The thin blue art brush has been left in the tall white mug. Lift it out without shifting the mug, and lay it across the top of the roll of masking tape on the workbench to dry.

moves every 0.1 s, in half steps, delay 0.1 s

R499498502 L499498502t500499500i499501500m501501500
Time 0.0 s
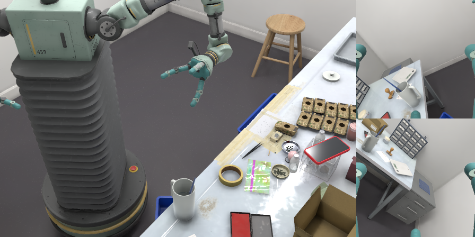C541 R350699489576513437440478423142t500418647i571541647m429541647e247710562 L499699528441507420419500559142t500582647i571459647m429459647e515628585

L499500494500496500500t500495500i496503500m504503500
L502504479501492498500t500494500i495503500m505503500
L505512453505484496500t500488500i490505500m510505500
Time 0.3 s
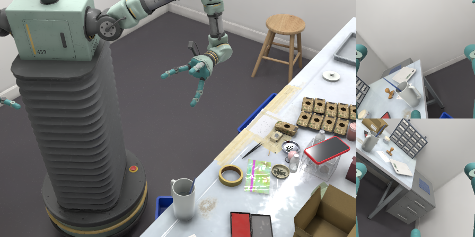C541 R350699489576513437440478423142t500418647i571541647m429541647e247710562 L499699528442507419419500558141t500579647i568461647m432461647e515628585

L509522425506474494500t500495501i493504502m507504502
L511532400511466495500t500486503i480511504m520511504
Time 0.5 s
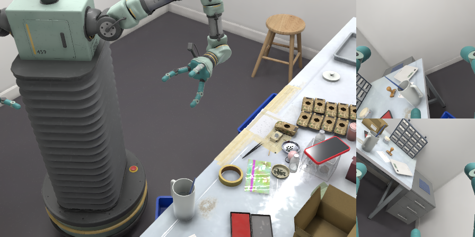C541 R350699489576513437440478423142t500418647i571541647m429541647e247710562 L500701523446509417416500555128t500572647i562464647m438464647e515628582

L511538385511460495500t500498499i496502499m504502499
R498498503 L510540380514458497500t500495499i496503498m504503498
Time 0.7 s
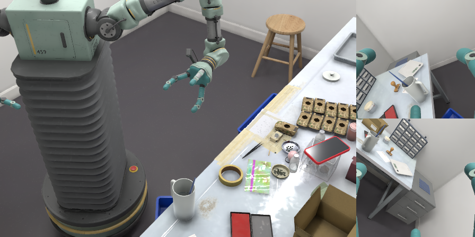C541 R350699489576513437440478423142t500418647i571541647m429541647e247710562 L501704514454512412411500546110t500566649i554469650m446469650e515629578

L508542378516458498500t500496498i498501497m502501497
L506542382516460501500t500492499i493504499m507504499
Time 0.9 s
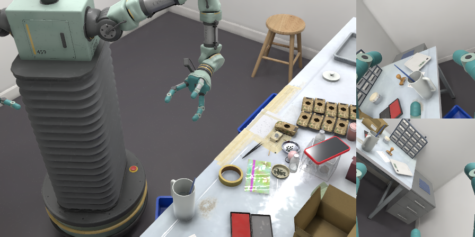C541 R350699489576513437440479423142t500418647i571541647m429541647e247710562 L502708503466515407406499535109t500565647i553469647m447469647e515631573

L507542385516460501500t500491499i491505499m509505499
L506540389517462504500t500490500i490506500m510506500
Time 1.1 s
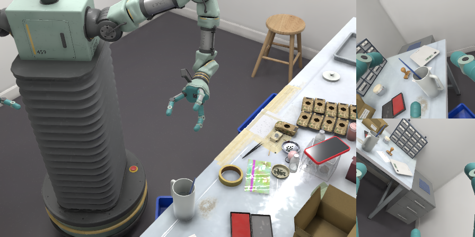C541 R350699489576513437440478423142t500418647i571541647m429541647e247710562 L503712493476520405403498524099t500559647i549472647m451472647e516634569

L506540393518464505500t500492500i490506500m510506500e505536446
L505538398520464506500t500493500i489506500m511506500e499532437
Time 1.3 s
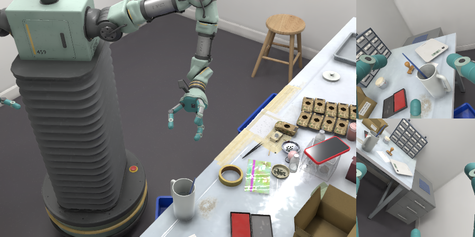C541 R350699489576513437440478423142t500418647i571541647m429541647e247710562 L504716483487524404401496513085t500553646i543475647m457475647e517637566

L504538400522464507500t500494500i490506500m510506500e492526425
L504534407522466510500t500490500i490506500m510506500e479514412
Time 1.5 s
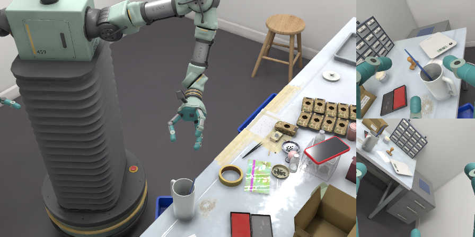C541 R350699489576513437440478423142t500418647i571541647m429541647e247710562 L505719474496529405400494502073t500549646i537479647m463479647e516640560

L503532416522468510500t500488500i490506500m510506500e469502405
L502526435521476509500t500488500i496503500m504502500e461492410
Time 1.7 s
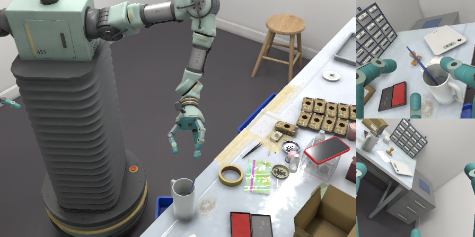C541 R350699489576513437440478423142t500418647i571541647m429541647e247710562 L505723466504536407401491492060t500543647i531482647m469482647e514640552

L500518457514482507500t500488500i496503500m504502500
L500508478508490506500t500496499i493504498m507504498
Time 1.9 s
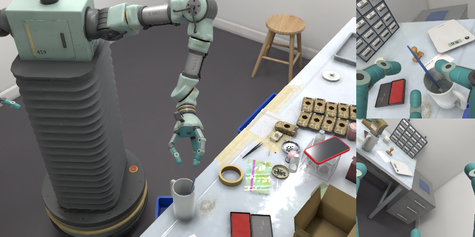C541 R350699489576513437440479423142t500418647i571541647m429541647e247710562 L505726460510542410402489484050t500535647i527485647m473484647e511640546

L500502493503494502500t500486495i477513490m523513490
Lt500496499i496502499m504502499
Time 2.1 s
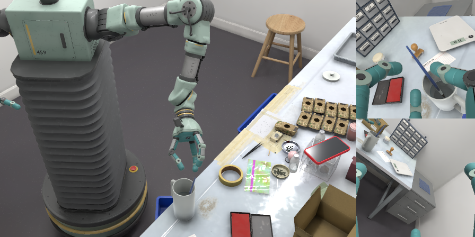C541 R349699489576513437440479423142t500418647i571541647m429541647e247710562 L505727459512544411403488481040t500531646i523487646m477487646e510639544

Lt500486496i487507494m513507494
L499496502t500503503i511493505m489494505
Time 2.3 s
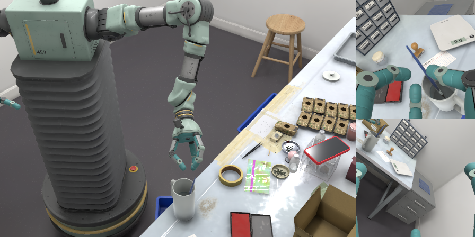C541 R350699489576513437440478423142t500418647i571541647m429541647e247710562 L506727458513544411403488480023t500525644i515492643m485491643e509639543

Lt500505503i510494504
hold
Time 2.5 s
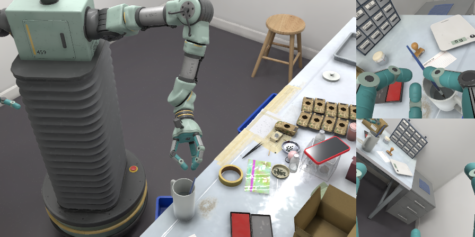C541 R350699489576513437440478423142t500418647i571541647m429541647e247710562 L506727458513544411403488480025t500523645i516490644m484490644e509639543

hold
L498494503
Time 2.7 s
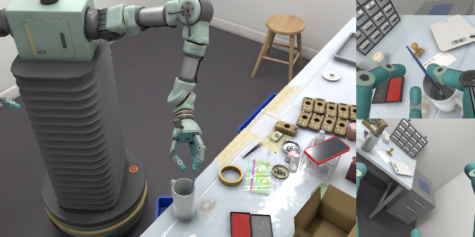C541 R349699489576513437440479423142t500418647i571541647m429541647e247710562 L505727458513544411403488480038t500528647i523487646m477487646e509639543

L497492505
hold
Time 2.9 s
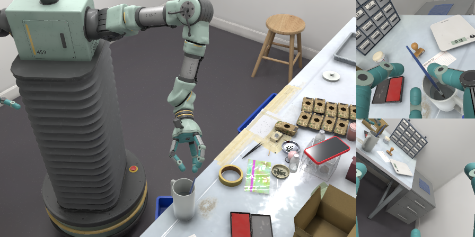C541 R350699489576513437440478423142t500418647i571541647m429541647e247710562 L505727458513544411403488480039t500528647i524486646m476486647e509639543

hold
hold
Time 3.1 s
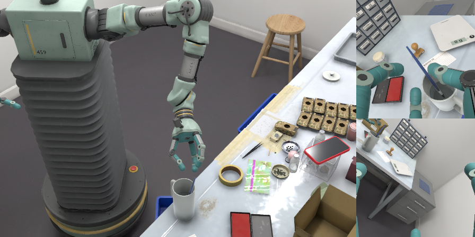C541 R350699489576513437440478423142t500418647i571541647m429541647e247710562 L505726459513544411403488480040t500528647i524486646m476486647e509638543

L501502491
L503510478t500499500m501500500
L505518463t500496499i496503499m505503499
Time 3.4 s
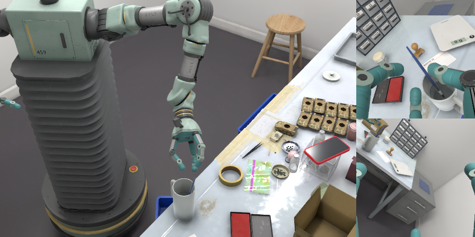C541 R350699489576513437440478423142t500418647i571541647m429541647e247710562 L505727458513544411403488480040t500528647i524486646m476486647e509639542

L506522454t500496500i498501500m503502500
L506520454t500495500i496502500m504502500
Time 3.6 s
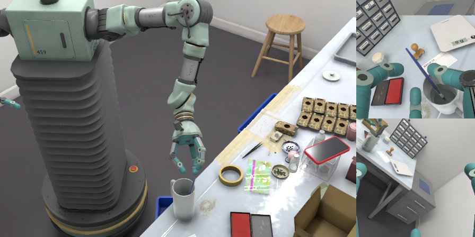C541 R350699489576513437440478423142t500418647i571541647m429541647e247710562 L506728454513544411403488480035t500526646i523487646m478487646e508642539

L506518461500502500500t500492500i494503500m506504500
L504512472t500488500i490505500m510506500
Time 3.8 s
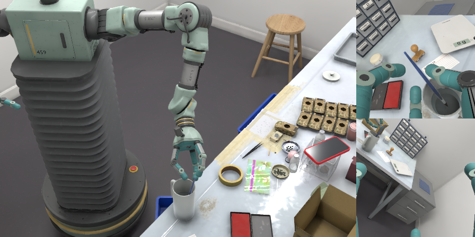C541 R350699489576513437440479423142t500418647i571541647m429541647e247710562 L506731450513544411403488480031t500523647i521488646m480488646e508644537

L502506482t500495500i491506500
L500500493500500500500t500495500i496502500m504502500
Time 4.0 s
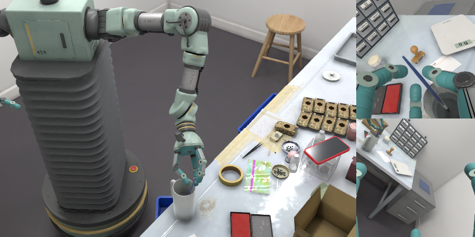C541 R350699489576513437440479423142t500418647i571541647m429541647e247710562 L507732448512544411403488481017t500515647i515491646m486492647e507646536

Lt500499500i498501500
Lt500496498i497502498m504502498
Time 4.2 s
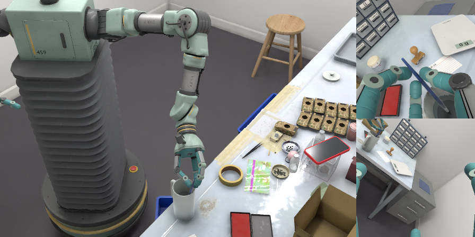C541 R350699489576513437440478423142t500418647i571541647m429541647e247710562 L507732447512544411403488481012t500514647i512493646m488493647e507646535

Lt500498500i498501500m501501500
Lt500498499i497502499m503502499
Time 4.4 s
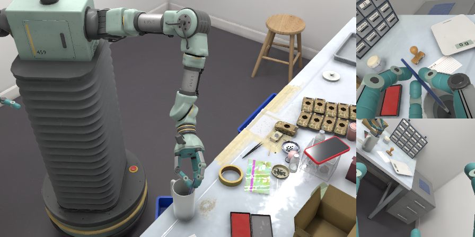C541 R350699489576513437440478423142t500418647i571541647m429541647e247710562 L507732447512544411403488481009t500512646i511493646m489494646e507646535

Lt500496499i496502498m505503498
L498488503503500499500m505503497
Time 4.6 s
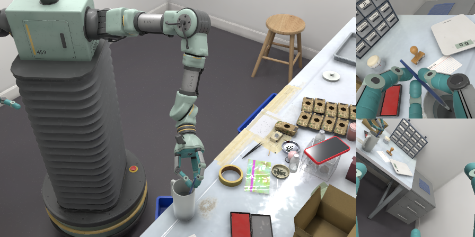C541 R350699489576513437440479423142t500418647i571541647m429541647e247710562 L507732447512544411403488481008t500512646i511494646m490494646e507646535

L497474505508500498500t500496498i496503498
L492450509
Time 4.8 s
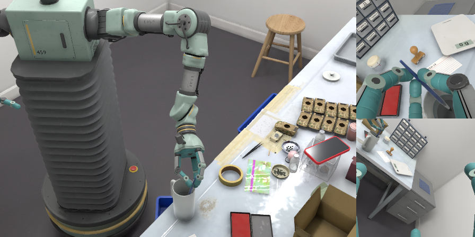C541 R350699489576513437440478423142t500418647i571541647m429541647e247710562 L507732447512545412403488481006t500512646i509494645m491494646e506644535

L487428513506500494500i497503499
L481408518500502493500i498502499
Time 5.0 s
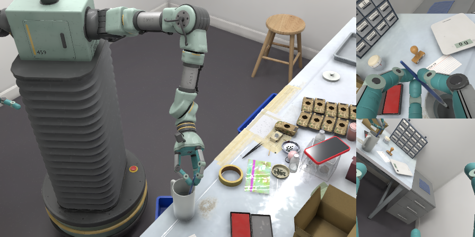C541 R350699489576513437440478423142t500418647i571541647m429541647e247710562 L506728447512547413402490481006t500511646i509494645m491494646e505638536

L480396520495502489500e466414518
L480390523491500489500e466414526
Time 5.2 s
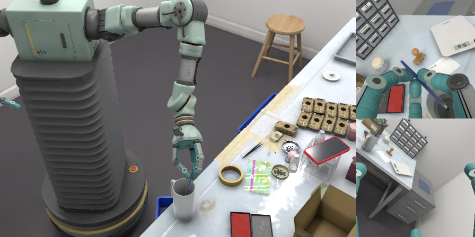C541 R350699489576513437440478423142t500418647i571541647m429541647e247710562 L505720449513547413402492481006t500511646i509494645m491494645e503631539

L480390523489500488500
L480392523489500488500
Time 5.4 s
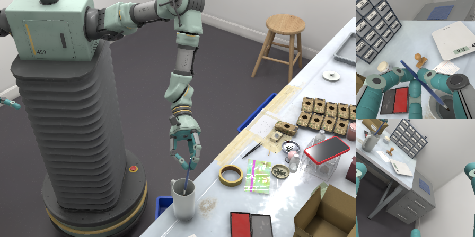C541 R350699489576513437440478423142t500418647i571541647m429541647e247710562 L503711451514544411402495481006t500511646i509494645m491494645e500624541

L480400523489500488500
L485420519489500491500
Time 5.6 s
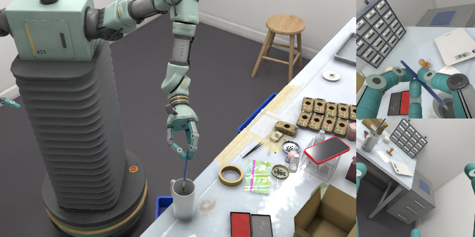C541 R349699489576513437440479423142t500418647i571541647m429541647e247710562 L502702452516541410402497482006t500511646i509494645m491494645e497617545

L488442514m503503499
L493468507495500497500
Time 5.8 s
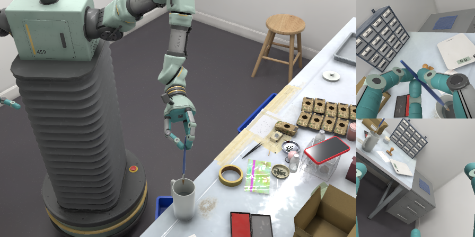C541 R349699489576513437440479423142t500418647i571541647m429541647e247710562 L500695454517537409402500482006t500511646i509494645m491494645e496614547

hold
hold
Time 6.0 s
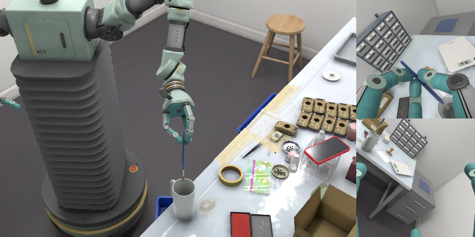C541 R349699489576513437440479423142t500418647i571541647m429541647e247710562 L500693454517536408402500482006t500512646i509494645m491494646e495613548

hold
hold
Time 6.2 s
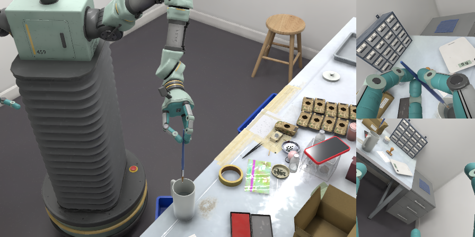C541 R349699489576513437440479423142t500418647i571541647m429541647e247710562 L500693454517536408402500482006t500512646i509494645m491494646e495613548

L503496509502504494500
L507498514505508489500
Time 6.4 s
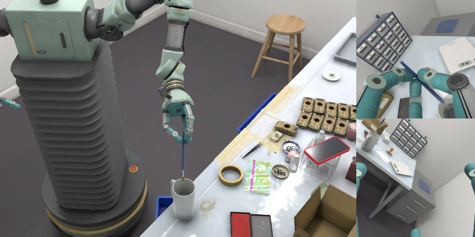C541 R350699489576513437440479423142t500418647i571541647m429541647e247710562 L500693454517536408402500482006t500512646i509494645m491494646e495613548

L514500526509516479500i498503499m503504498
L518504534512522472500
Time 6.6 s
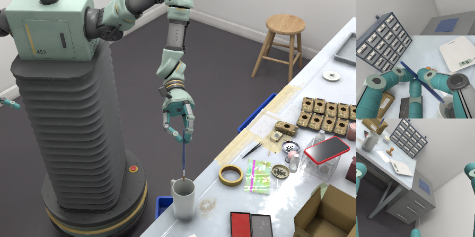C541 R349699489576513437440479423142t500418647i571541647m429541647e247710562 L500693455516537408401504484006t500512646i509494645m491495646e496612549

L522508543513526466500
L522514546514528464500
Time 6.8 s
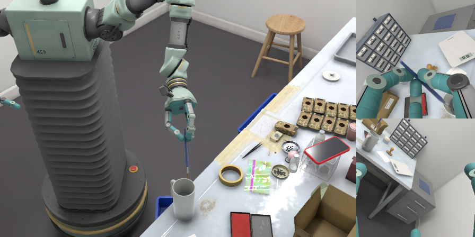C541 R349699489576513437440479423142t500418647i571541647m429541647e247710562 L502694458513539409401513491006t500512646i509495646m491495646e497612552

L524518547515528462500
L524522547515528462500
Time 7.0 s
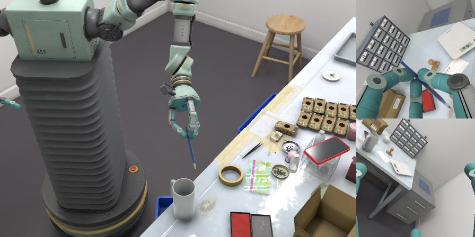C541 R350699489576513437440478423142t500418647i571541647m429541647e247710562 L504695462510541409403524500006t500512646i509495646m491495646e499612556

L524528547515528462500
L523532549515528462500
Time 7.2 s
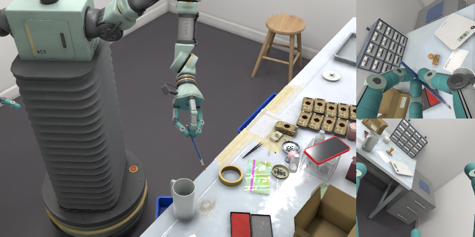C541 R349699489576513437440478423142t500418647i571541647m429541647e247710562 L506697466507544410407535509006t500512646i509495646m491495646e500613558

L525536550515530462500
L525540550515530462500
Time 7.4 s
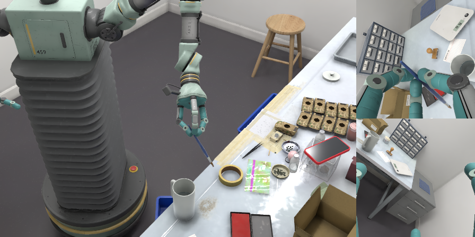C541 R349699489576513437440479423142t500418647i571541647m429541647e247710562 L508700470505547412412544519006t500512646i509495646m491495646e501614560

L525546550514528464500
L523548549514528464500
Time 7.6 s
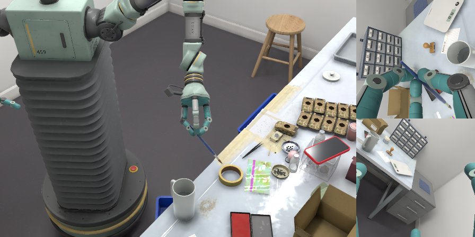C541 R350699489576513437440479423142t500418647i571541647m429541647e247710562 L511704474502550414420553528006t500512646i509495646m491495646e503615562

L524552547517528463500e512518493
L522556546517528463500e510518488
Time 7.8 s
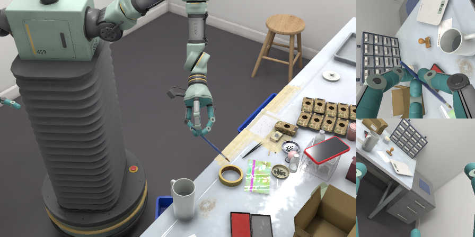C541 R350699489576513437440478423142t500418647i571541647m429541647e247710562 L513709478501553415429560537006t500512646i509495646m491495646e505617563

L522560546515528462500e509522482
L521562545514528464500
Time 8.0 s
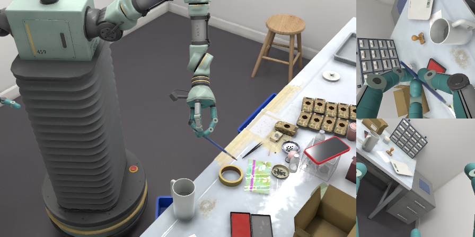C541 R350699489576513437440478423142t500418647i571541647m429541647e247710562 L515714481500557418439565545006t500512646i509495646m491495646e505618561

L519566544515528462500
L518568541515528462500
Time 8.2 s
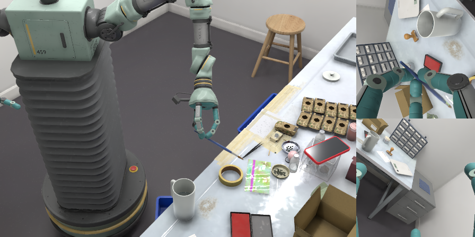C541 R350699489576513437440479423142t500418647i571541647m429541647e247710562 L517720485500561420450569553006t500512646i509495646m491495646e507621560

L520572539515528462500
L519574537515528462500
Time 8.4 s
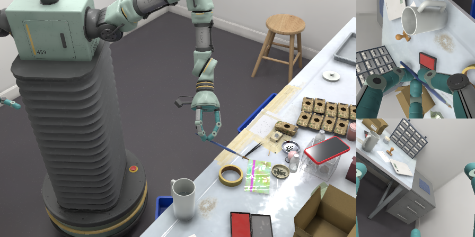C541 R350699489576513437440478423142t500418647i571541647m429541647e247710562 L518726488500564423463572559006t500512646i509495646m491495646e508624558

L516578534515528462500
L514578533515528462500t500495498i499503499
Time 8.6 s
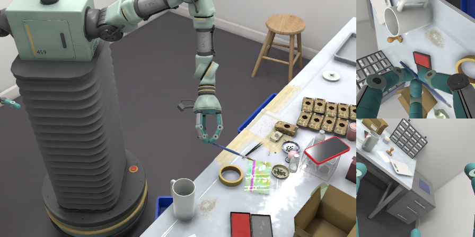C541 R350699489576513437440478423142t500418647i571541647m429541647e247710562 L520733491501567426476572565006t500512646i509495646m491495646e509628556

L512580529514528464500
L510582528515530462500
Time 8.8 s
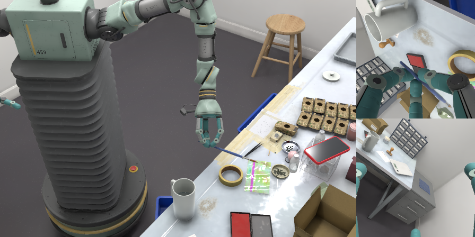C541 R350699489576513437440478423142t500418647i571541647m429541647e247710562 L522740494503570429490571569006t500512646i509495646m491495646e511632553

L509586523515530462500
L510586521515528462500
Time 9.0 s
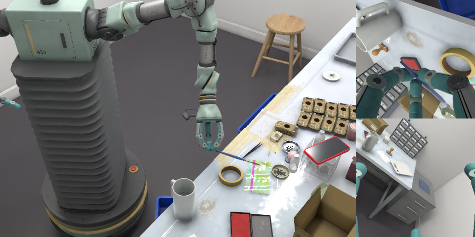C541 R350699489576513437440478423142t500418647i571541647m429541647e247710562 L523747496504572431504569573006t500512646i510495646m491495646e512637550

L506582516513526466500
L503572514513522470500
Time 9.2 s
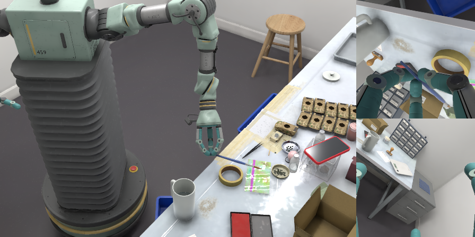C541 R350699489576513437440478423142t500418647i571541647m429541647e247710562 L524755498507575434517565574006t500512646i510495646m491495646e512643547

L501554510510518478500
L501536506505512484500e503532485
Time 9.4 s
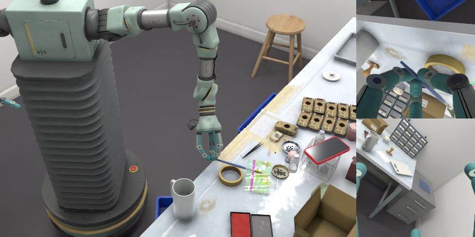C541 R350699489576513437440478423142t500418647i571541647m429541647e247710562 L524761499509576436527560575006t500512646i510495646m491495646e513648544

L499516504503506492500e503518495
L498506503e503508499
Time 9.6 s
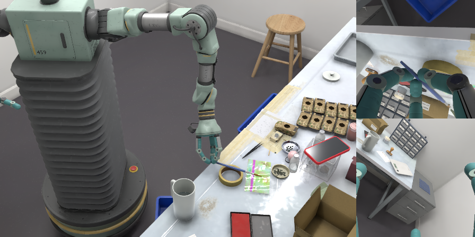C541 R350699489576513437440479423142t500418647i571541647m429541647e247710562 L524765499510577437533558575006t500512646i510495646m491495646e513650543

L499498502501500498500e500500500
Le500502500
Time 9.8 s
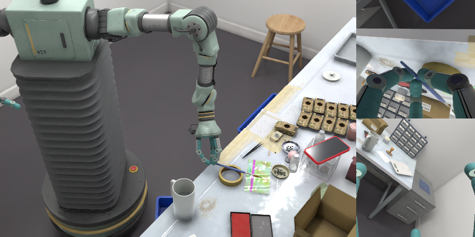C541 R350699489576513437440478423142t500418647i571541647m429541647e247710562 L524765499510577437533557575006t500512646i510495646m491495646e513650544

hold
hold
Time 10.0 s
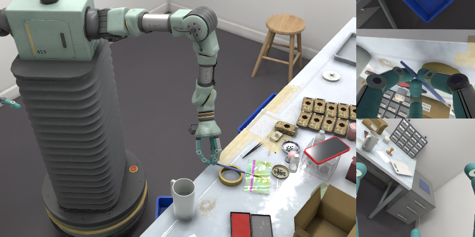C541 R350699489576513437440479423142t500418647i571541647m429541647e247710562 L524765499511577437534557575006t500512646i510495646m491495646e513650544

hold
hold
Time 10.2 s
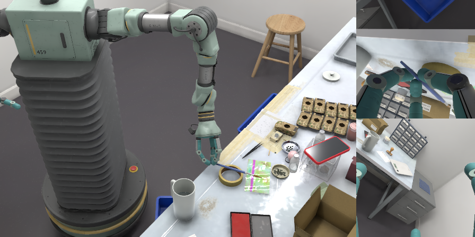C541 R350699489576513437440479423142t500418647i571541647m429541647e247710562 L524765499511577437534557575006t500512646i510495646m491495646e513650544

L498504503
L498512503500502500500e509518511
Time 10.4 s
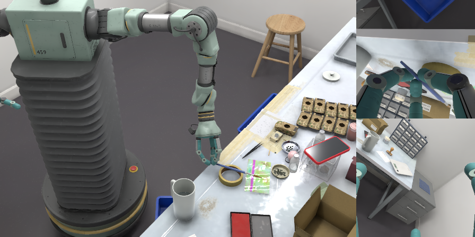C541 R350699489576513437440478423142t500418647i571541647m429541647e247710562 L524765499511577437534557575006t500512646i510495646m491495646e513650544

L498520503e514524519
L499520502e517526525
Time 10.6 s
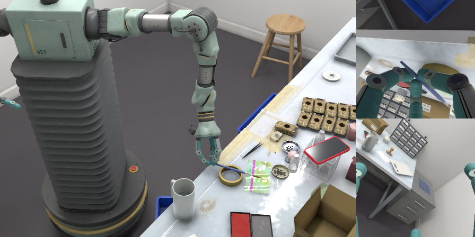C541 R350699489576513437440479423142t500418647i571541647m429541647e247710562 L524767499510577437534557575006t500512646i510495646m491495646e515652545

L498516503e512524518
L499510502e511516519
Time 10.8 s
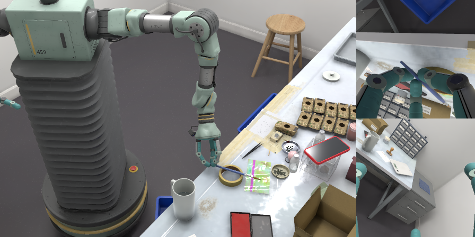C541 R350699489576513437440479423142t500418647i571541647m429541647e247710562 L524769499510577437534557575006t500512646i510495646m491495646e516654547

hold
hold
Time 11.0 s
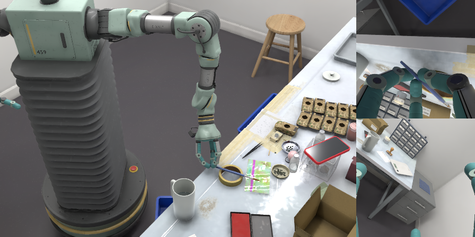C541 R350699489576513437440478423142t500418647i571541647m429541647e247710562 L524770499510577437534557575006t500512646i510495646m491495646e517655549

hold
hold
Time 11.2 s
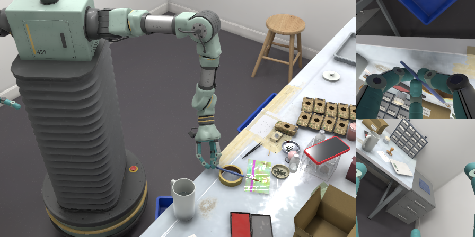C541 R350699489576513437440478423142t500418647i571541647m429541647e247710562 L524770499510577437534557575006t500512646i510495646m491495646e517655549

Lt500498499i500501500m501502499
Lt500499500i499500500m501500500e503502507
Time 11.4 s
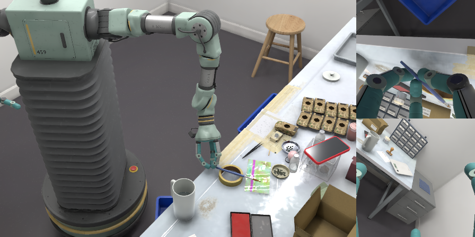C541 R350699489576513437440479423142t500418647i571541647m429541647e247710562 L524770499510577437534557575006t500512646i510495646m491495646e517655549

L498496503t500502500i501499500m499499500
Lt500503500i503499500m497499500
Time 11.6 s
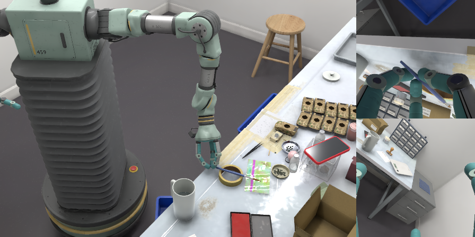C541 R350699489576513437440479423142t500418647i571541647m429541647e247710562 L524770499510577437534557575007t500513647i510494646m490495646e517655550

Lt500504500i504498500m496498500
Lt500507500i507496500m492496500
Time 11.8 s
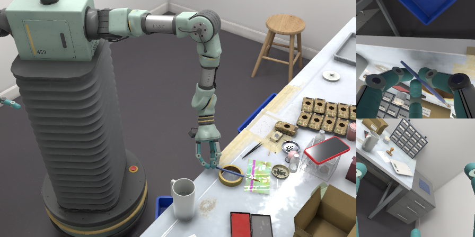C541 R350699489576513437440478423142t500418647i571541647m429541647e247710562 L524770499510577437534557575010t500515646i511494646m489494646e517655550

hold
Li505497501m495497500
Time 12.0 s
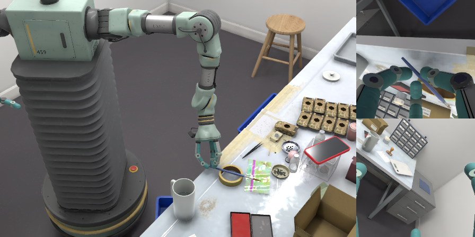C541 R350699489576513437440478423142t500418647i571541647m429541647e247710562 L524770499510577437534557575019t500519647i515492646m485492646e517655550

hold
hold
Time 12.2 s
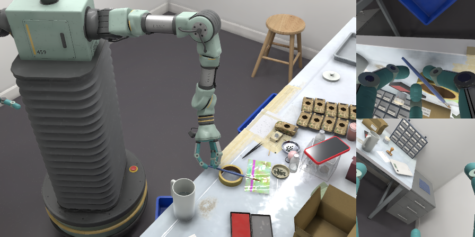C541 R350699489576513437440478423142t500418647i571541647m429541647e247710562 L524770499510577437534557575025t500521646i518490646m482490646e517655550

Lt500503500i503498500m497498500
hold
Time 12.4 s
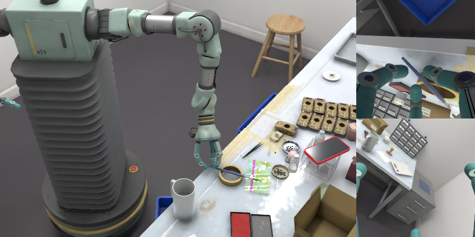C541 R350699489576513437440478423142t500418647i571541647m429541647e247710562 L524770499510577437534557575026t500521646i518490647m481490646e517655550

L498492506t500504500i504498500m497497500
L497484512
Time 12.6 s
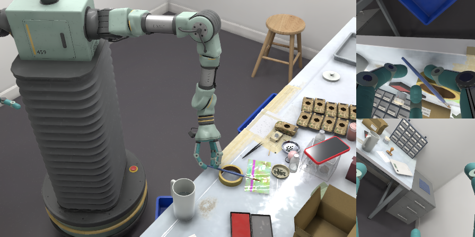C541 R350699489576513437440478423142t500418647i571541647m429541647e247710562 L524770499510577437534557575031t500524646i520488646m479489646e517655550

L495470523t500505500i504498500m496497500
L491454535i503498500
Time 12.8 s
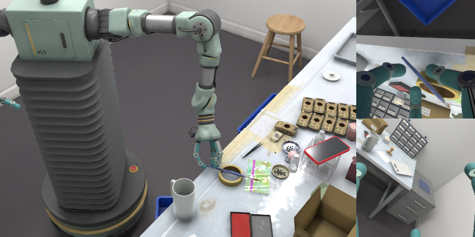C541 R350699489576513437440478423142t500418647i571541647m429541647e247710562 L524769500510577437534557575035t500525646i522487647m478487646e517653550

L489436546t500508500i507496500m493496500
L488422554t500508500i507495500m492496500
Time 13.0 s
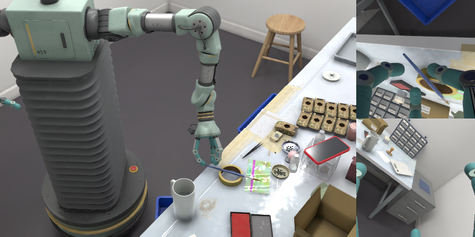C541 R350699489576513437440478423142t500418647i571541647m429541647e247710562 L524765503510577437534557575041t500529646i524486647m476486646e516649551

L489412557t500507500i506496500
L491408554t500512500i511494500m489494500
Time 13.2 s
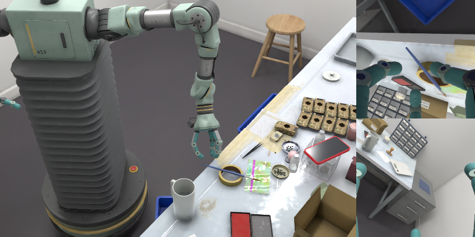C541 R350699489576513437440478423142t500418647i571541647m429541647e247710562 L523759508510577437534557575052t500534647i529483647m471483646e514641551

L492416545i509495500
L493434532
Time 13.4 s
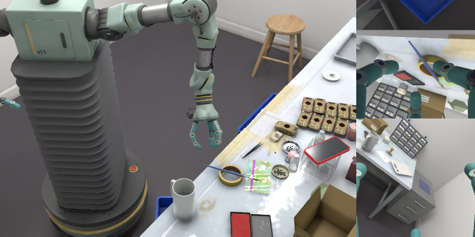C541 R350699489576513437440478423142t500418647i571541647m429541647e247710562 L522751512510577437534557575064t500541647i534480647m465480646e511634552

L495458518
L497478508
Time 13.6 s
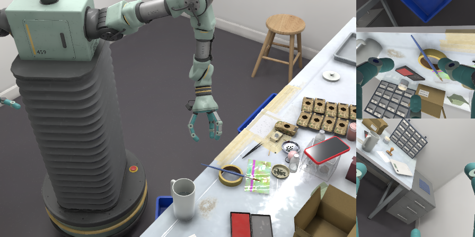C541 R349699489576513437440479423142t500418647i571541647m429541647e247710562 L522746515510577437534557575072t500545647i538478647m462478646e510630553

hold
hold
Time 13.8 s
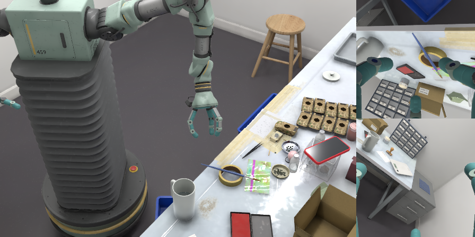C541 R350699489576513437440479423142t500418647i571541647m429541647e247710562 L522744515510577437534557575073t500545646i539478647m461478646e509629553

hold
hold
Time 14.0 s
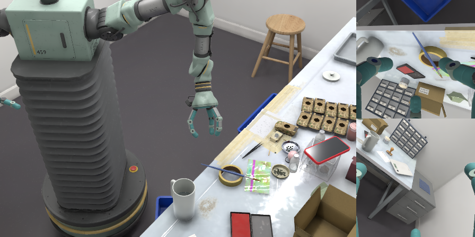C541 R350699489576513437440479423142t500418647i571541647m429541647e247710562 L522744515510577437534557575073t500545646i539478647m461478646e509629553

hold
hold
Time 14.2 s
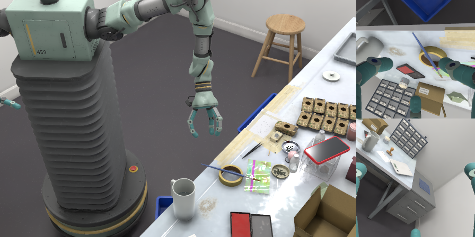C541 R350699489576513437440478423142t500418647i571541647m429541647e247710562 L522744515510577437534557575073t500545646i539478647m461478646e509629553

hold
hold
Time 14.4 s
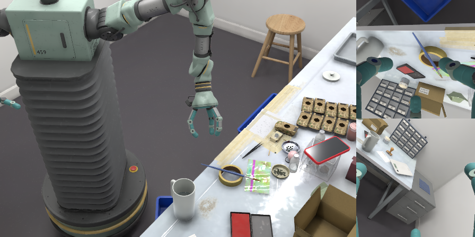C541 R350699489576513437440478423142t500418647i571541647m429541647e247710562 L522744515510577437534557575073t500545646i539478647m461478646e509629553

hold
hold
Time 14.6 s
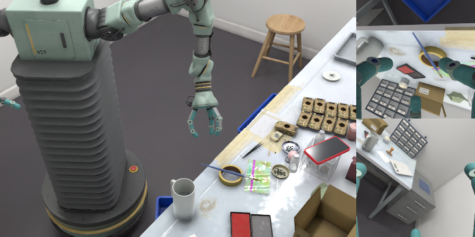C541 R350699489576513437440478423142t500418647i571541647m429541647e247710562 L522744515510577437534557575073t500545646i539478647m461478646e509629553

hold
hold
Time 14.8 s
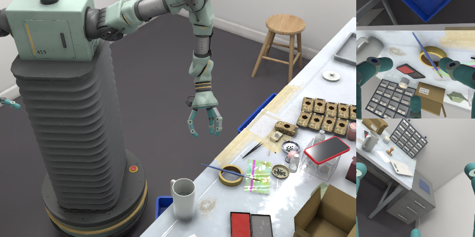C541 R350699489576513437440478423142t500418647i571541647m429541647e247710562 L522744515510577437534557575073t500545646i539478647m461478646e509629553

hold
hold
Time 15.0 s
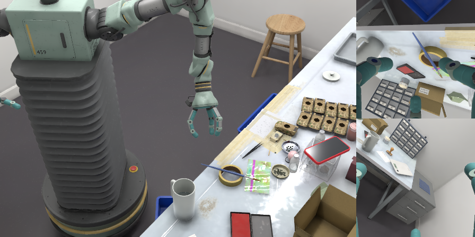C541 R350699489576513437440478423142t500418647i571541647m429541647e247710562 L522744515510577437534557575073t500545646i539478647m461478646e509629553

hold
hold
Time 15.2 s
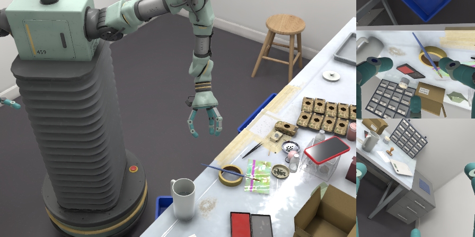C541 R350699489576513437440478423142t500418647i571541647m429541647e247710562 L522744515510577437534557575073t500545646i539478647m461478646e509629553

hold
hold
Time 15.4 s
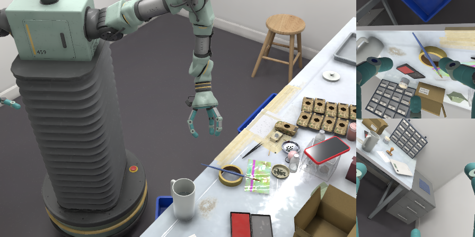C541 R350699489576513437440478423142t500418647i571541647m429541647e247710562 L522744515510577437534557575073t500545646i539478647m461478646e509629553

done
